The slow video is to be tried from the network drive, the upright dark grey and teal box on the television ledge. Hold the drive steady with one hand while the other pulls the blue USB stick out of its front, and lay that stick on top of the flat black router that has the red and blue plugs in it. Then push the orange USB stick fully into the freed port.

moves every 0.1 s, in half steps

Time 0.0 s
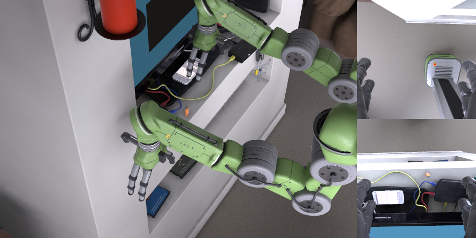C551 R516845595500600500444500417126t518426647i518574647m482574647r482426647e585803565 L475845483500600500556500583126t518574647i518426647m482426647r482574647e546810467

R504498499 L504498501t500499500i500501500m500501500r500499500
R501498498501500502500t500506500i500494500m500494500r500506500 L504498501501500502500t500494500i500506500m500506500r500494500
R499496496501498504500t500512500i500489500m500489500r500511500 L505500505503500505500t500488500i500512500m500512500r500488500
R492492492502496508500t500511500i500489500m500489500r500511500 L507500511506500509500t500489500i500512500m500512500r500488500
R484488486505494511500t500509499i500490499m500490499r500511499 L509502518509500512500t500491500i500511500m500511500r500489500
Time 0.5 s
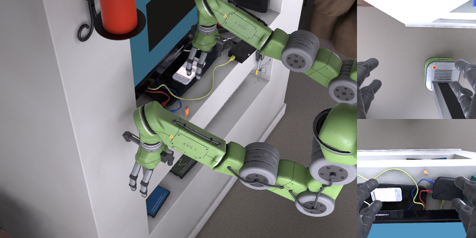C551 R514844594496600501446499416109t518438647i518562647m482562647r482438647e585804565 L475846485496600503556500583107t518562647i518439647m482439647r482561647e547812467

R476484477506492515500t500506500i500489500m500489500r500511500 L510504524513500517500t500494500i500511500m500511500r500489500
R470482473507490519500t500505500i500489500m500489500r500511500 L512508530516500523500t500495500i500511500m500511500r500489500
R466480472507490521500t500506500i500488500m500488500r500512500 L513508536517500527500t500495500i500511500m500511500r500489500
R463480470508488523500t500507500i500489500m500489500r500511500 L516508537518500528500t500493500i500511500m500511500r500489500
R461478471508488523500t500508500i500489500m500489500r500511500 L516510539520500528500t500492500i500511500m500511500r500489500
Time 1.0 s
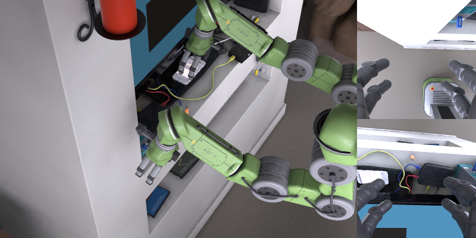C551 R504840587479598507455496411082t518448647i518546647m482546647r482455647e585810561 L477848494474595517556501583082t518552647i518455647m482455647r482545647e556826466

R461480471508488523500t500508500i500488500m500488500r500512500 L514510538520500528500t500491500i500512500m500512500r500488500
R461478471508488525500t500508500i500488500m500488500r500512500 L512510538520500528500t500491500i500512500m500512500r500488500
R461480469508488525500t500509500i500488500m500488500r500512500 L514510538520500530500t500491500i500512500m500512500r500488500
R463478468508488525500t500509500i500488500m500488500r500512500 L514510538520500530500t500492500i500512500m500512500r500488500
R463480468508488523500t500511500i500489500m500489500r500510500 L514510540520500528500t500490500i500507500m500507500r500493500
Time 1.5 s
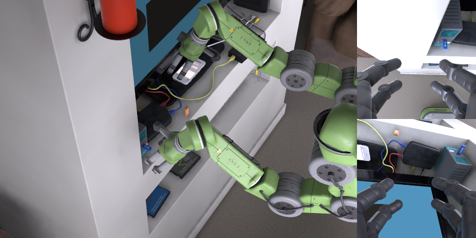C551 R493834579459591510465495406051t518461647i518529647m482529647r482472647e584816556 L479850504451581532555501583051t518539647i518472647m482472647r482528647e569842464

R461480471508488523500t500512500i500494500m500494500r500506500 L514510540520500528500t500488500i500506500m500506500r500494500
R461478471508488525500t500512500i500496500m500496500r500504500 L514510538520502530500t500488500i500504500m500504500r500496500
R461478471508488525500t500501499i500497499m500497499r500503499 L512510538522502529500t500496499i500507498m500507498r500493498
R461480469508488525500t500508498i500485496m500485496r500515496 L512510538522500527500t500488496i500521493m500521493r500479493
R461480469508488525500t500503500i500499500m500499500r500501500 L514512540520500528500t500498500i500501500m500501500r500499500
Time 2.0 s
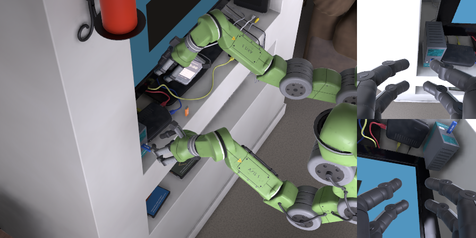C551 R481829571440579511477496403027t518474646i518517645m482517645r482483645e583820552 L481853515433559545555500583021t518523645i518486644m482486644r482514644e583854461

R461480471508488525500i500503501m500503501r500497501 L514512540520500530500t500491498i500509497m500509497r500491497
R461480471508488523500t500501501i500503501m500503501r500498501 L512512538520500530500t500501502i500490503m500490503r500510503
R464482472508488523500i500504501m500504501r500496501 L511510536520500528500
R469482475506490521500i500502500m500502500 L510510532517500527500
R474486480505492517500t500501500 L509508529516500523500i500496501m500496501r500504501
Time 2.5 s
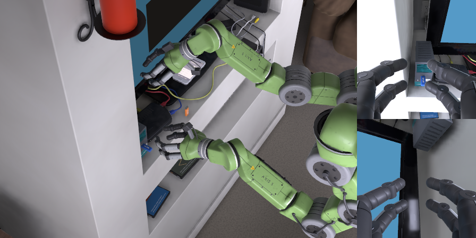C551 R471824563425566509487498401030t518477647i518522647m482522647r482478647e582824549 L483855524422534552555500583028t518523647i518478646m482478646r482522646e594860455

R480488487505494513500 L508504523512500515500
R489492490503494510500 L506504515507500511500
R497494495502496506500 L506502509504500507500
hold
R502498499
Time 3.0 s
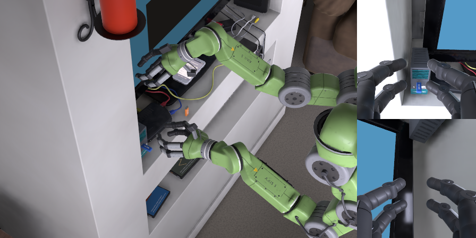C551 R468822561422562508490500400030t518477647i518523646m482523646r482477647e582826548 L484856527419525553555500583029t518523647i518478646m482478646r482522646e597862453

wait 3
R504498501
R506496500
hold
R506498500
hold
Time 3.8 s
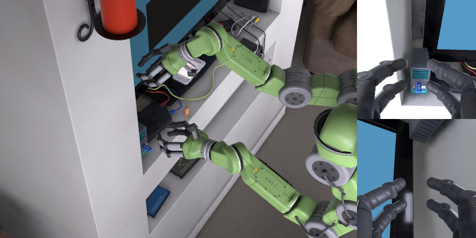C551 R469822561422562508490500400030t518477647i518523646m482523646r482477647e582826548 L484856527419526553555500583029t518523647i518478646m482478646r482522646e597862453

hold
R502500499
R502508499e498508501 L504506499e498508501
R504520499e498522501 L504520499e498522501
R504534501e500536500 L502536499e499538502
R502546501e500544500 L502546501e499544502
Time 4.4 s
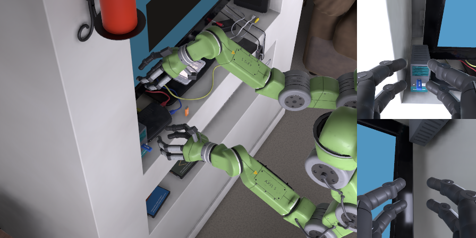C551 R469827561422562508490500400030t518477647i518523646m482523646r482477647e582830548 L484860527419526553555500583029t518523647i518478646m482478646r482522646e597866453

R502554501e502550499 L502552501e500546500
R502552499e502550499 L502550501e500546500
R504542499e500546500 L502544499e498546501
R504540499e498544501 L504542499e498546501
R504544501e500546500 L504544499e498546501
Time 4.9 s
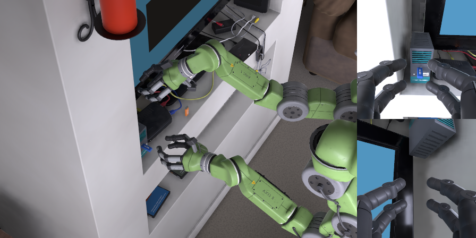C551 R469840561422562508490500400030t518477647i518523646m482523646r482477647e582843548 L484873527419526553555500583029t518523647i518478646m482478646r482522646e597878453

R502542501e498544501 L504542501e499546502
R502542501e498544501 L502542501e497546503
R502544499e500546500 L502544499e499546502
R504544499e500546500 L502544499e499546502
R504534499e498540501 L502536499e497544503
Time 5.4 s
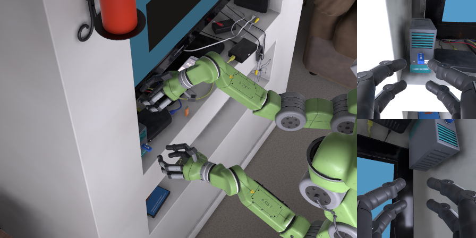C551 R468852561422562508490500400030t518477647i518523646m482523646r482477647e582855548 L484885527419526553555500583029t518523647i518478646m482478646r482522646e597890453

R502520501e496528501 L502520499e495534503
hold
L504500501
R504500499 L504500501
hold
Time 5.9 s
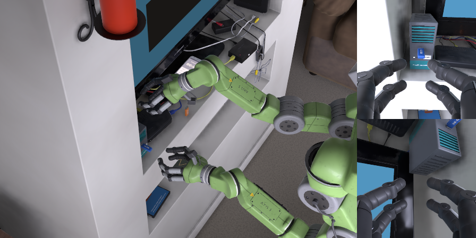C551 R468855562422562508490500400030t518477647i518523646m482523646r482477647e582858548 L484888527419525553555500583029t518523647i518478646m482478646r482522646e597894453

hold
R494504493500502500500 L496498507
R484512486 L485496514
R468522473500504500500 L474494525
R456530464501506502500 L464492536
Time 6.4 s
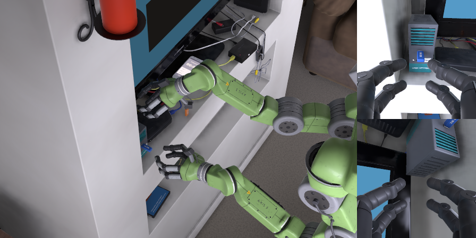C551 R465857559422562509489500401030t518477647i518523646m482523646r482477647e580858546 L481887530419526553555500583029t518523647i518478646m482478646r482522646e593894456

R450534459501506502500 L461492539
R455534460500504500500 L464492536
R468530471500504500500 L474494527500502500500
R483528484 L482494519
R496524493 L488498511
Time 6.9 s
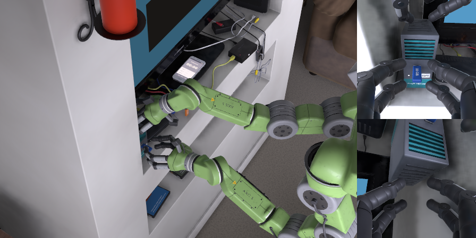C551 R454866550423562512485500401030t518477647i518523646m482523646r482477647e575856541 L472886538420526554556500583029t518523647i518478646m482478646r482522646e583894463

R504522499 L490498511
R504520501 L490498509
R504522501 L492498508
R502526501 L493502506
R502528501i500500501 L495500505
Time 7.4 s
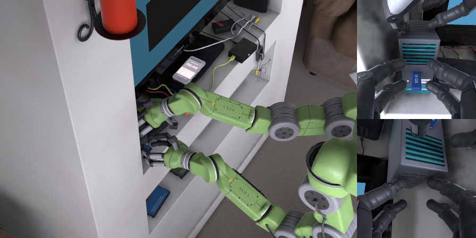C551 R454868550421560512484500401030t518477646i518523646m482523646r482477647e576857541 L469886540420525554556500583029t518523647i518478646m482478646r482522646e580894465

hold
hold
Ri500501501
hold
Rt501500500
hold
L498500501
Ri500501502
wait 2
Ri500502502 Lm500511499r500489499
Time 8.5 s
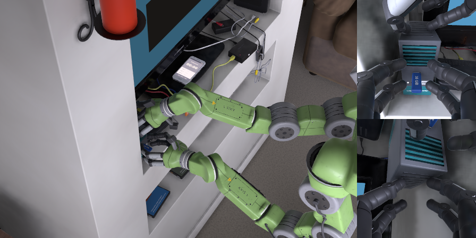C551 R454868550421560512485499401030t518477646i518522646m482523646r482477647e576857541 L468886540420525554556500583029t518523647i518478646m482478646r482522646e579894465

Rt501500501 Lm500516494r500484494
Lm500516494r500484494
Lm500516493r500484493
Rt502500500i500502501 Lm500515493r500484493
L500500500
Ri500502501 Lm500515493
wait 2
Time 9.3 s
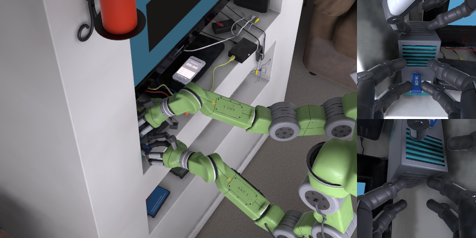C551 R454868550421560512485500401029t518477647i518523647m482523646r482477647e576857541 L468886540420525554556500583029t518523647i518478646m482487644r482514644e579894465

Rt501499500 L502500499
Ri500503501 L504500499
L505500497
L507500496
L511500493
L514500492
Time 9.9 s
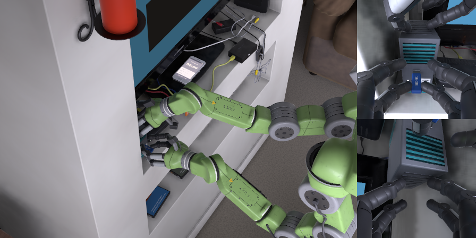C551 R454868550421560512485500401030t518477646i518523646m482523646r482477647e576857541 L470886539420525554556500583029t518523647i518478646m482487644r482514644e580894464

Rt502499501 L516498490
Ri500503502 L520500489
L520500489
L514500492
Rt502498500 L507500496
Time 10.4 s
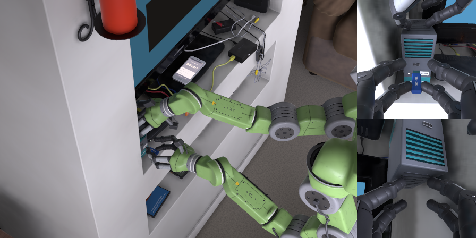C551 R454868550421560512485500401029t518477647i518523647m482523646r482477647e576857541 L474886537420525554556500583029t518523647i518478646m482487644r482514644e584894462

hold
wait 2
R501522502t501496501i500506502m500502500r500498500
R501514502
R503498505i500507502
R509484512t501495501 L500500500
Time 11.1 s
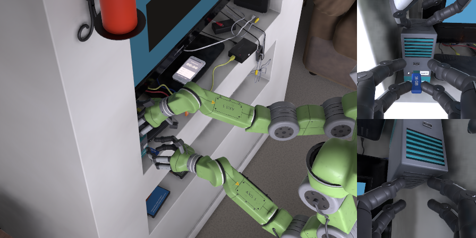C551 R454868550422561512485500401031t519477646i518523647m482524646r482476647e575857541 L474886537420525554556500583029t518523647i518478646m482487644r482514644e585894461

R527478526500502500500
R550480543501504502500t499500500i500499499
R571494560501508502500t499502499i500497498 L509496502
R583504572501510502500 L509498510500504500500
R588510576500510500500i500498499 L512500532498512499500
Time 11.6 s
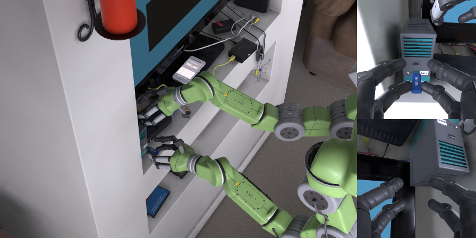C551 R467866562422561516480500402036t519474647i518526647m482525646r482475647e584864546 L474886537420526555557500582029t518523647i518478646m482487644r482514644e585894461

R587510579500508500500 L517502551497522497500
R587512579500508500500 L525502572497532497500
R586514577500510500500 L528504584497536497500
R586518569500514500500 L523506589495534495500
R583528557501518502500 L509508589492528494500
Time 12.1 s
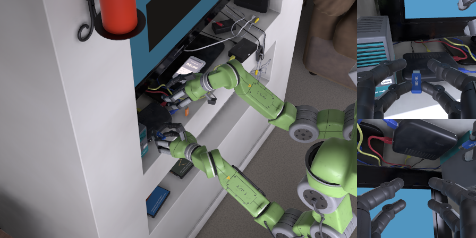C551 R486869581423560521473500404035t519475646i518525647m482525646r482475647e599875552 L479888554435529571574500567029t518523647i518478646m482487644r482514644e578893467

R579548535502524501500 L484510591492516492500
R572566516502530501500 L462514586489504490500
R565574502503532503500 L457518573489498490500
R555568496503532503500 L462518553490494492500
R537548492501524502500 L477516531
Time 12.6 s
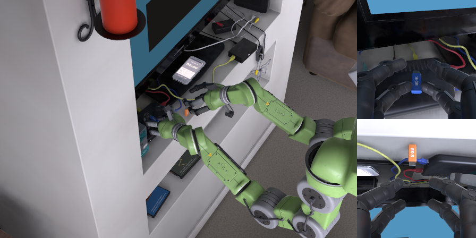C551 R506885588429558541449500414035t519475646i518525647m482525646r482475647e616887546 L472892577444541572579500561029t518523647i518478646m482487644r482514644e563886482

R521526494501512502500 L491514513
R510510497500504500500 L498514501
L499510498
L499506498
L502502499
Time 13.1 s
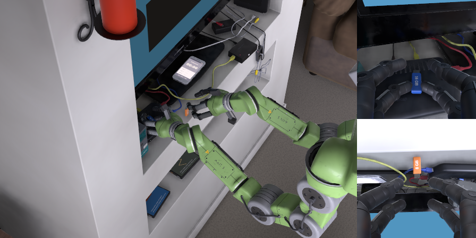C551 R509888587432557545445500417035t519475646i518525647m482525646r482475647e619889545 L470895578443542571578500562029t518523647i518478646m482487644r482514644e562886483

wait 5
R501500498
hold
hold
hold
R499502502 Lm500508497r500492497
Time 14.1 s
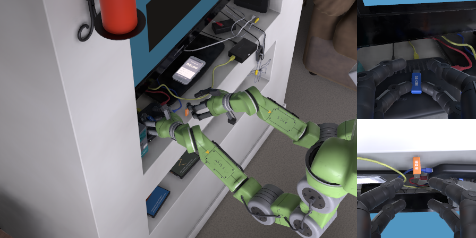C551 R509889587432558545445500417035t519475646i518525647m482525646r482475647e619889545 L470895578443541571578500562029t518523647i518478646m482487644r482514644e562886483

R495508503 Lm500501500r500499500
R487516507 Lt500501500i500499500m500499500r500501500
R484522510500498500500 Lt500502500i500498500m500499500r500502500
R481522513502496501500 Lt500503500i500497500m500498500r500502500
R481524513502496501500 L501498498t500504500i500496500m500498500r500503500
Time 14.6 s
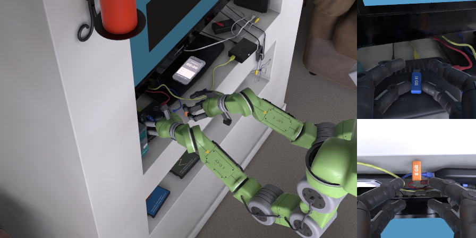C551 R505893589431557545446500416035t519475646i518525647m482525646r482475647e617889546 L470895578443542571578500562033t518525647i518476646m482485644r482515644e562886483

R484518510500496500500 L508492492t500502500i500498500m500496500r500504500
R487512507 L514484484t500501500r500504500
R491506506 L524474471501500502500m500494501r500506501
R493502504 L530470463506502507500m500494502r500506502
R495500503 L535478458512506513500m500494502r500506502
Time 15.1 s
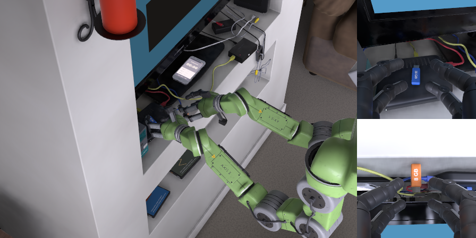C551 R501896592430557543447500415035t519475646i518525647m482525646r482475647e614889547 L475891572443538573579501561037t518527647i518474646m482478645r482523646e566888479

R495502503 L535484458515508519500m500496501
R493502506 L533490460518510522500m500497501
R493502504 L530494465520510522500
R495502503 L522496474517506518500r500501500
L516496481512504513500m500499500
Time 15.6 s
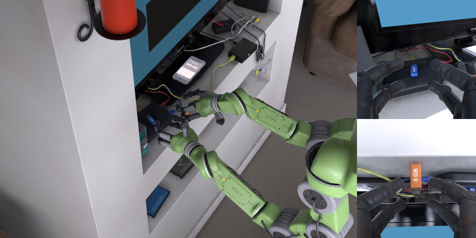C551 R499897593431557543447500415035t519475646i518525647m482525646r482475647e613889548 L483888564443518581582506556037t518527647i518474646m482474647r482526646e577894468

hold
R502498499
L502498499
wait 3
L504498499
L504496499
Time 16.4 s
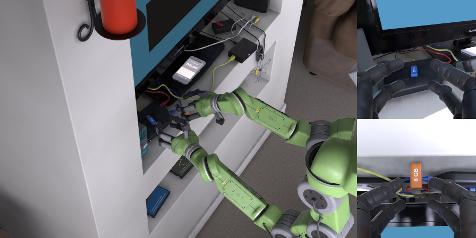C551 R499897593430557543447500415035t519475646i518525647m482525646r482475647e613889548 L483888563444515581583507556037t518527647i518474646m482474647r482526646e578895466

L504496499
hold
hold
hold
Rt500514500i500491501
hold
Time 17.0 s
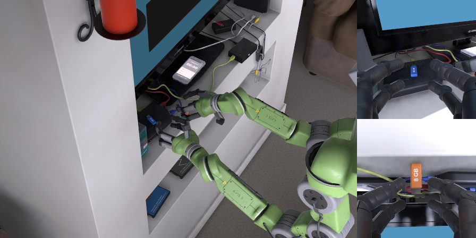C551 R499897593431557543447500415031t519477646i518524647m482525646r482475647e613889548 L483888563444515581583507556037t518527647i518474646m482474647r482526646e579895466

Ri500490500
Ri500491499
Ri500492499
Rt499503500i500488498
Rt499505500i500487497
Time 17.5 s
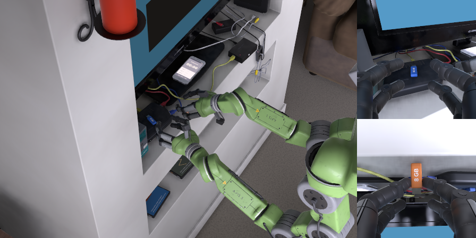C551 R499897593430557543447500415012t518486648i518514648m482525646r482475647e613889548 L483888563444515581583507556037t518527647i518474646m482474647r482526646e579895466

Rt499508499i500485495
Rt499511496i500485493
Rt500513494i500486494
Rt501515492
hold
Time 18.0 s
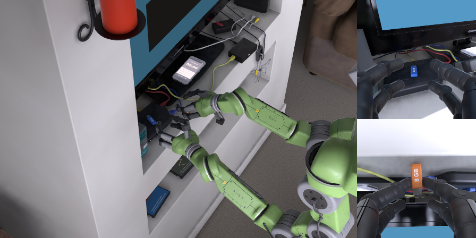C551 R499897593430557543447500415011t518488647i518515648m482525646r482475647e613889548 L483888563444515581583507556037t518527647i518474646m482474647r482526646e579895466

R502496499
R502490499 L503498495501502504500
R501478498 L501494489504504509500
R496464491496502499500 L499490480509506518500
R491454482489504499500 L497488474512508524500
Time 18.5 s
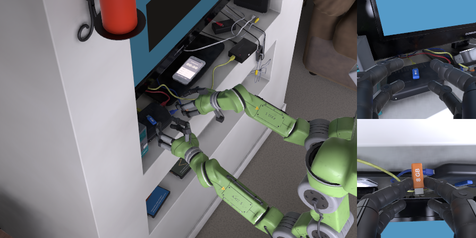C551 R498892592431558543446498416011t519490646i518516649m482525646r482475647e611887548 L483887560445507584584512554037t518527647i518474646m482474647r482526646e579897465

R481452468479508497500 L496486470515508527500
R474456457470510495500 L494484469516510529500
R468458448466512494500 L494486469516510529500
R465460445464512495500 L494484469516510531500
R465460445464512495500 L496484468516510531500
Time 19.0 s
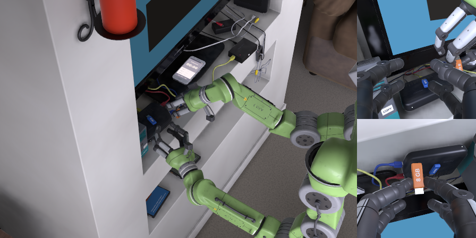C551 R491882579437571531438478425011t519490646i518516649m482525646r482475647e598877548 L482882552454483587583527549037t518527647i518474646m482474647r482526646e580902463

R468460446464512495500 L496482468516510531500
R469460446462512495500e451438500 L496482468516510531500
R469462446462512495500 L496482470516510529500
R469462446464512495500 L496484470516510529500
R468462446464510495500 L496482470516510529500
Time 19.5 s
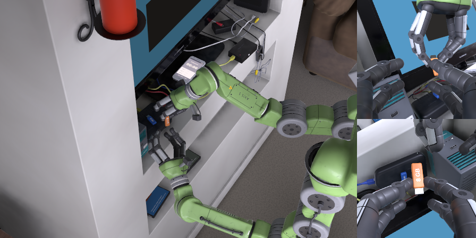C551 R482872564444582513429459443011t519490646i518516649m482525646r482475647e585862548 L481878544469461587578542546037t518527647i518474646m482474647r482526646e574903464

R469464450464510495500 L494484470516510529500
R471466454466510496500 L495484474513508528500
R480474464475508498500 L497488480511506520500
R490482476483506498500 L501490487508504514500
R499488488492502500500 L502494493
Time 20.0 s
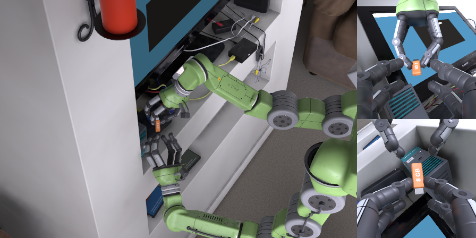C551 R476866554447585498423451459011t519490646i518516649m482525646r482475647e576852548 L480875538482448584572551547037t518527647i518474646m482474647r482526646e565901465

hold
R504498501
hold
hold
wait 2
L505498503
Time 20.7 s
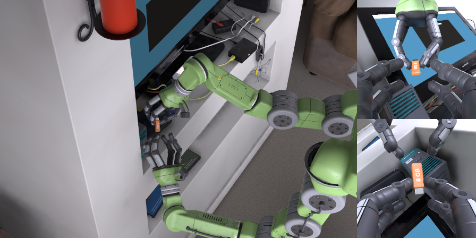C551 R476866554447585497424450459011t519490646i518516649m482525646r482475647e576851548 L480875538483448584572551547037t518527647i518474646m482474647r482526646e565901465

hold
hold
hold
L502492506500504494500
R502498501 L501484510501506487500
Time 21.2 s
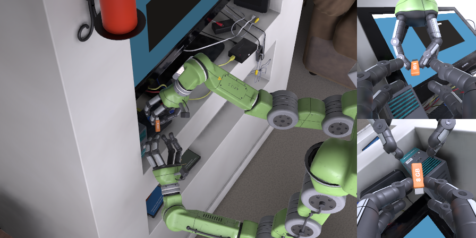C551 R476866554447585497424450459011t519490646i518516649m482525646r482475647e576851548 L480874539483448584573550546037t518527647i518474646m482474647r482526646e565901465

L502476516501508481500
L503474518500510477500
R504498501 L503476518502508483500
L502482514502504491500
L502488508
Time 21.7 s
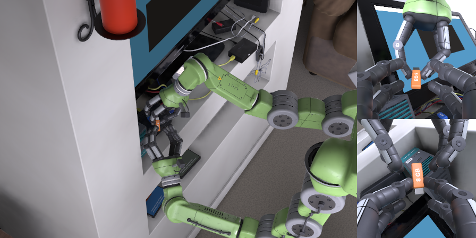C551 R476866555447585497424450459011t519490646i518516649m482525646r482475647e576851548 L479869543481450584583538542037t518527647i518474646m482474647r482526646e565900466

L502492506
hold
hold
hold
Lt500496500i500503500m500508502r500491501
Lm500517495r500484495
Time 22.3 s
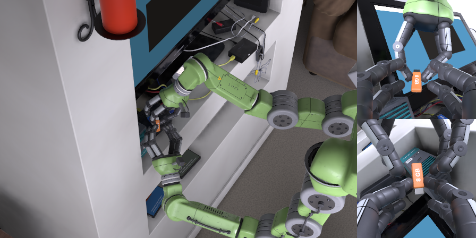C551 R476866554447585497424450459011t519490646i518516649m482525646r482475647e576851548 L479868544480450584583538542034t518525647i518475646m482477648r482523647e565900466

Lm500517495r500483495
Lm500516494r500484494
Lm500516493r500485493
Lr500485493
hold
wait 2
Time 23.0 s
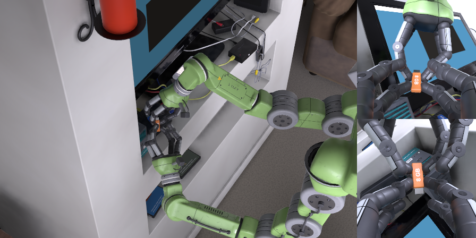C551 R476866554447585497424450459011t519490646i518516649m482525646r482475647e576851548 L479868544481450584583538542030t518523647i518477646m482487644r482514644e565900466

Rt500499500i500497499
Rt499500500i500499500
R504496501t500499500i500501500m500501500r500499500
Ri500501500m500502500r500498500
R504498501t500499499i500502499m500503500r500497500
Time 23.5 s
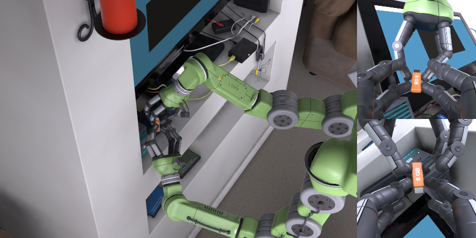C551 R476866554447584497424450459015t518488646i518518649m482526647r482474647e576851548 L479868544481450584583538542030t518523647i518477646m482487644r482513644e565900466

Rt500498500i500502500m500504500r500496500
Rt500490500i500507499m500505500r500496500
Ri500506499m500502500r500499500
Ri500504498m500499500r500501499
Ri500501498m500497500r500503499
Ri500499499m500496500r500504500
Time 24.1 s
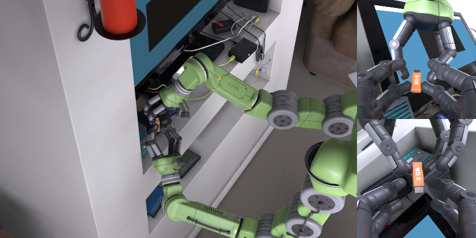C551 R476866555447585497424450459031t518478646i518524647m482529647r482472646e576851548 L479868544480450584583538542030t518523647i518477646m482487644r482513644e565900466

R504496501m500496500r500505500
R506492500m500495500
R511488501
R516480500m500498500
R521466501502498501500
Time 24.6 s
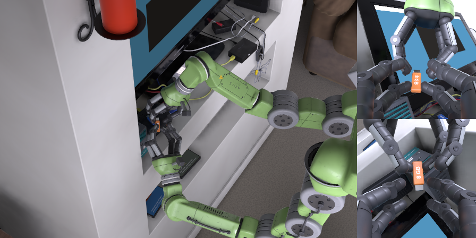C551 R477865555447585497424450459030t518477646i518523647m482523647r482476646e577851548 L479868544480450584583538542030t518523647i518477646m482487644r482513644e565900466

R519462501507492502500 L504498499498500499500
R509472502514488505500 L504500499497498497500
R496486501522482507500 L503504497496492491500
R485496500527478508500 L503510495494488485500
R481500499527476508500 L502514493491484480500
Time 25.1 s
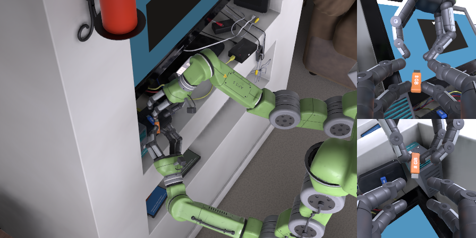C551 R478858555443582501431453445030t518477646i518523647m482523647r482477646e577850547 L479869543475453585583535544030t518523647i518477646m482487644r482513644e569901465

R481502499527476509500 L502514493490482476500
R481502499527476509500 L502514493490480476500
R481504499527476509500 L504516493490478476500
R480504501528476511500 L502516493487478474500
R480504501528478511500 L502516493487480474500
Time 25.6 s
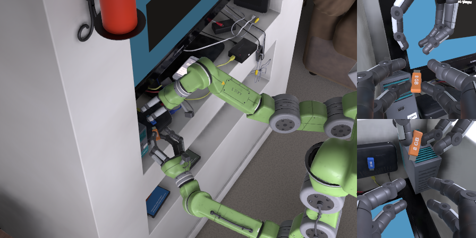C551 R471859555435576508451467420030t518477646i518523647m482523647r482477646e577853545 L478875541450471582580521556030t518523647i518477646m482487644r482513643e581903461

R479504499527478509500 L502516491489480474500
R479502499529476509500 L502516493489478474500
R479502499529476509500 L502514493488478476500
R482504501527476509500 L502514493488480476500
R479504499525476510500 L500516492487480474500
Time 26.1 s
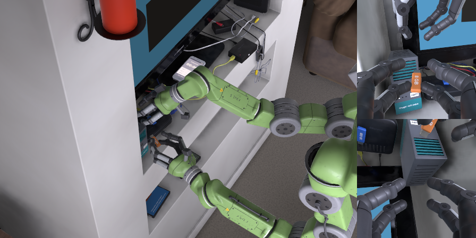C551 R465860554427568512472486405030t518477646i518523647m482523647r482477646e577856543 L477880539432492573572510569030t518523647i518477646m482487644r482513643e588899459

R477506498525478510500 L500516494487480474500
R469512492521484509500 L500516494488478476500e505470497
R463520483512490505500 L500516492490478476500
R464526480505494503500 L498514492490480476500
R476528486 L497514495490482478500
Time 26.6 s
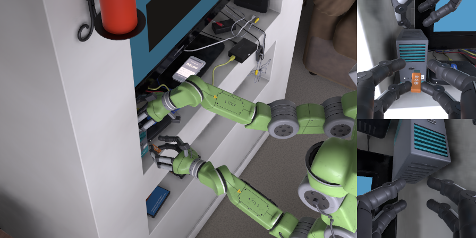C551 R455865552422562512485500401030t518477646i518523647m482523647r482477646e575856542 L476885537421515559560502580030t518523647i518477646m482487644r482513643e589891458

R487526491501500502500 L495508497492484484500
R497522497 L494504502495490489500
R502518499 L491500506
R504524501 L490500509
R504528501 L489502507
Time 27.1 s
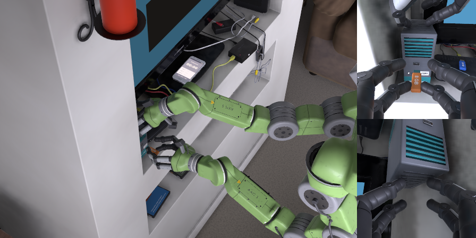C551 R453868550421560512485500401029t518477646i518522646m482523647r482477646e575857541 L474886537418524552554500584030t518523647i518477646m482487644r482513643e586890461

R504532501t500500501 L493500506
Ri500501501 L497500503
L499500502
hold
R502532501t501499500
Ri500502501
hold
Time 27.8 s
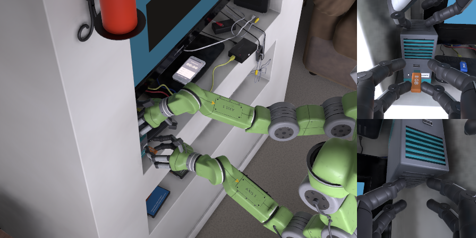C551 R453868550421560512485499401029t518477646i518522646m482523647r482477646e575858541 L473886538418524552554500584030t518523647i518477646m482487644r482513643e585890462

Ri500502502
Rt501499501 L498500501
hold
Ri500503502
Rt502499500
hold
Rt502498500
Ri500504502 L497500503500498500500
L495502503
R503534503 L493502506500498500500
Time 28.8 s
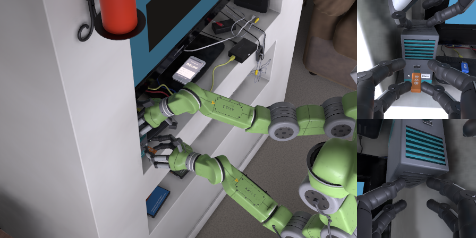C551 R453868550421560512485500401029t518477646i518522646m482523647r482477646e575858541 L472887538418524552553500585030t518523647i518477646m482487644r482513643e584890462

L489500507500498500500
L488500509
Ri500505502 L488502509500498500500
Rt501498501 L488500509
L488500509
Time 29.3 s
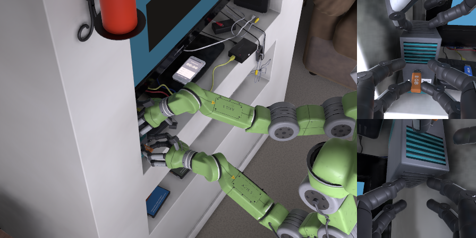C551 R453868550420560511486500401029t518478646i518523646m482523647r482477646e575858542 L469887540417524551552500585030t518523647i518477646m482487644r482513643e581890464

L490500509
L490500509
hold
R502534501i500505502 L497500503
Rt501497501 L500500500
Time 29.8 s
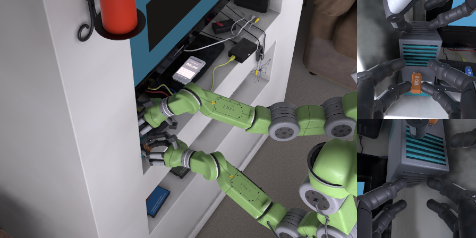C551 R453868550420559512485500401029t518478646i518522646m482523647r482477646e575858542 L468886541417524551552500585030t518523647i518477646m482487644r482513643e580890465

L502502499
L504502499
L504502499
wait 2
Rt501494501i500508502m500502500r500498500 Lm500508497r500493497
Rt502493501i500509502 L500502500m500501500r500499500
Lt500501500i500499500m500499500r500501500
Rt501493502i500510502 L499502502t500502500i500498500m500498500r500501500
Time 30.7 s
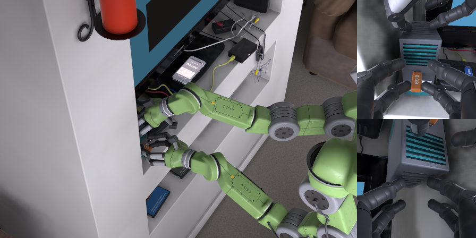C551 R453868550420560512485500401030t519477646i518523646m482525647r482475646e575858541 L469886540417524551552500585031t518523647i518476646m482485645r482515644e581890464

R502532501t501493502 Lt500503500i500497500m500498500r500502500
R502526501t501492502 L502500499t500504500i500496500m500497500r500502500
R502514501i500511502 L514500490i500498500r500503500
R505498503 L528498482t500501500m500494501r500505501
R517476508 L546496471500502500500m500493501r500507502
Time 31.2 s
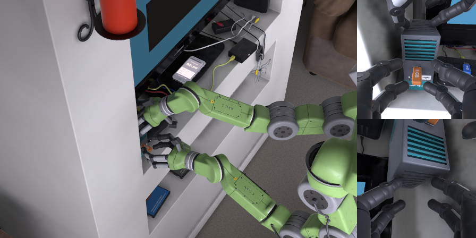C551 R454868551422562512485500401044t519471648i518531648m482525647r482475646e575857541 L472887538417524551552500585038t518527647i518473646m482480645r482519644e583890463

R531454515 L559496464499504498500m500493501r500507502
R552442526t500502499i500496499 L557496465499506498500m500495501r500505502
R569446534t499505499i500493499 L545494474m500497501r500503501
R563460535t499505499i500492499 L526496487500502500500m500498501r500502501
R544474526i500495499
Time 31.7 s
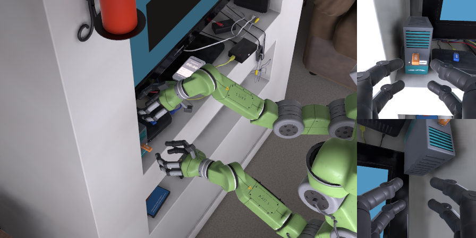C551 R467856558422561512485500401037t519474647i518527647m482525647r482475646e580859545 L483886532419525553555500583038t518527647i518473646m482474646r482526646e594889455

R521488515
R508496506
hold
Rt500501500
hold
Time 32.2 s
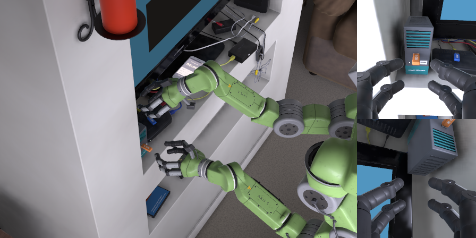C551 R468855559422562512485500401035t519475647i518525647m482525647r482475646e581859546 L482886532419525553555500584038t518527647i518473646m482474647r482526647e594889455

hold
hold
hold
L504500499
hold
hold
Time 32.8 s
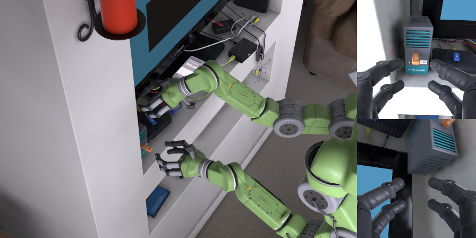C551 R468855559422562512485500401034t519475647i518525647m482525647r482475646e581859546 L482886532419525553555500584038t518527647i518473646m482474647r482526647e594889455

hold
hold
hold
hold
hold
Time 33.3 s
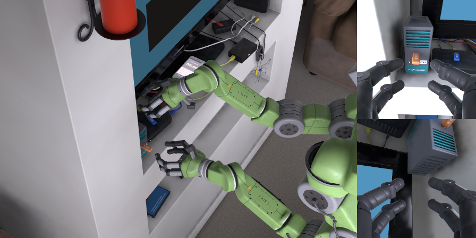C551 R468855559422562512485500401034t519475647i518525647m482525647r482475646e581859546 L482886532419525553555500584038t518527647i518473646m482474647r482526647e594889455

hold
hold
hold
hold
hold
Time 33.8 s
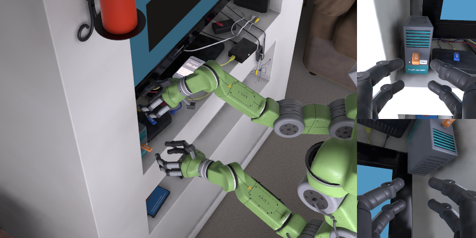C551 R468855559422562512485500401034t519475647i518525647m482525647r482475646e581859546 L482886532419525553555500584038t518527647i518473646m482474647r482526647e594889455

done
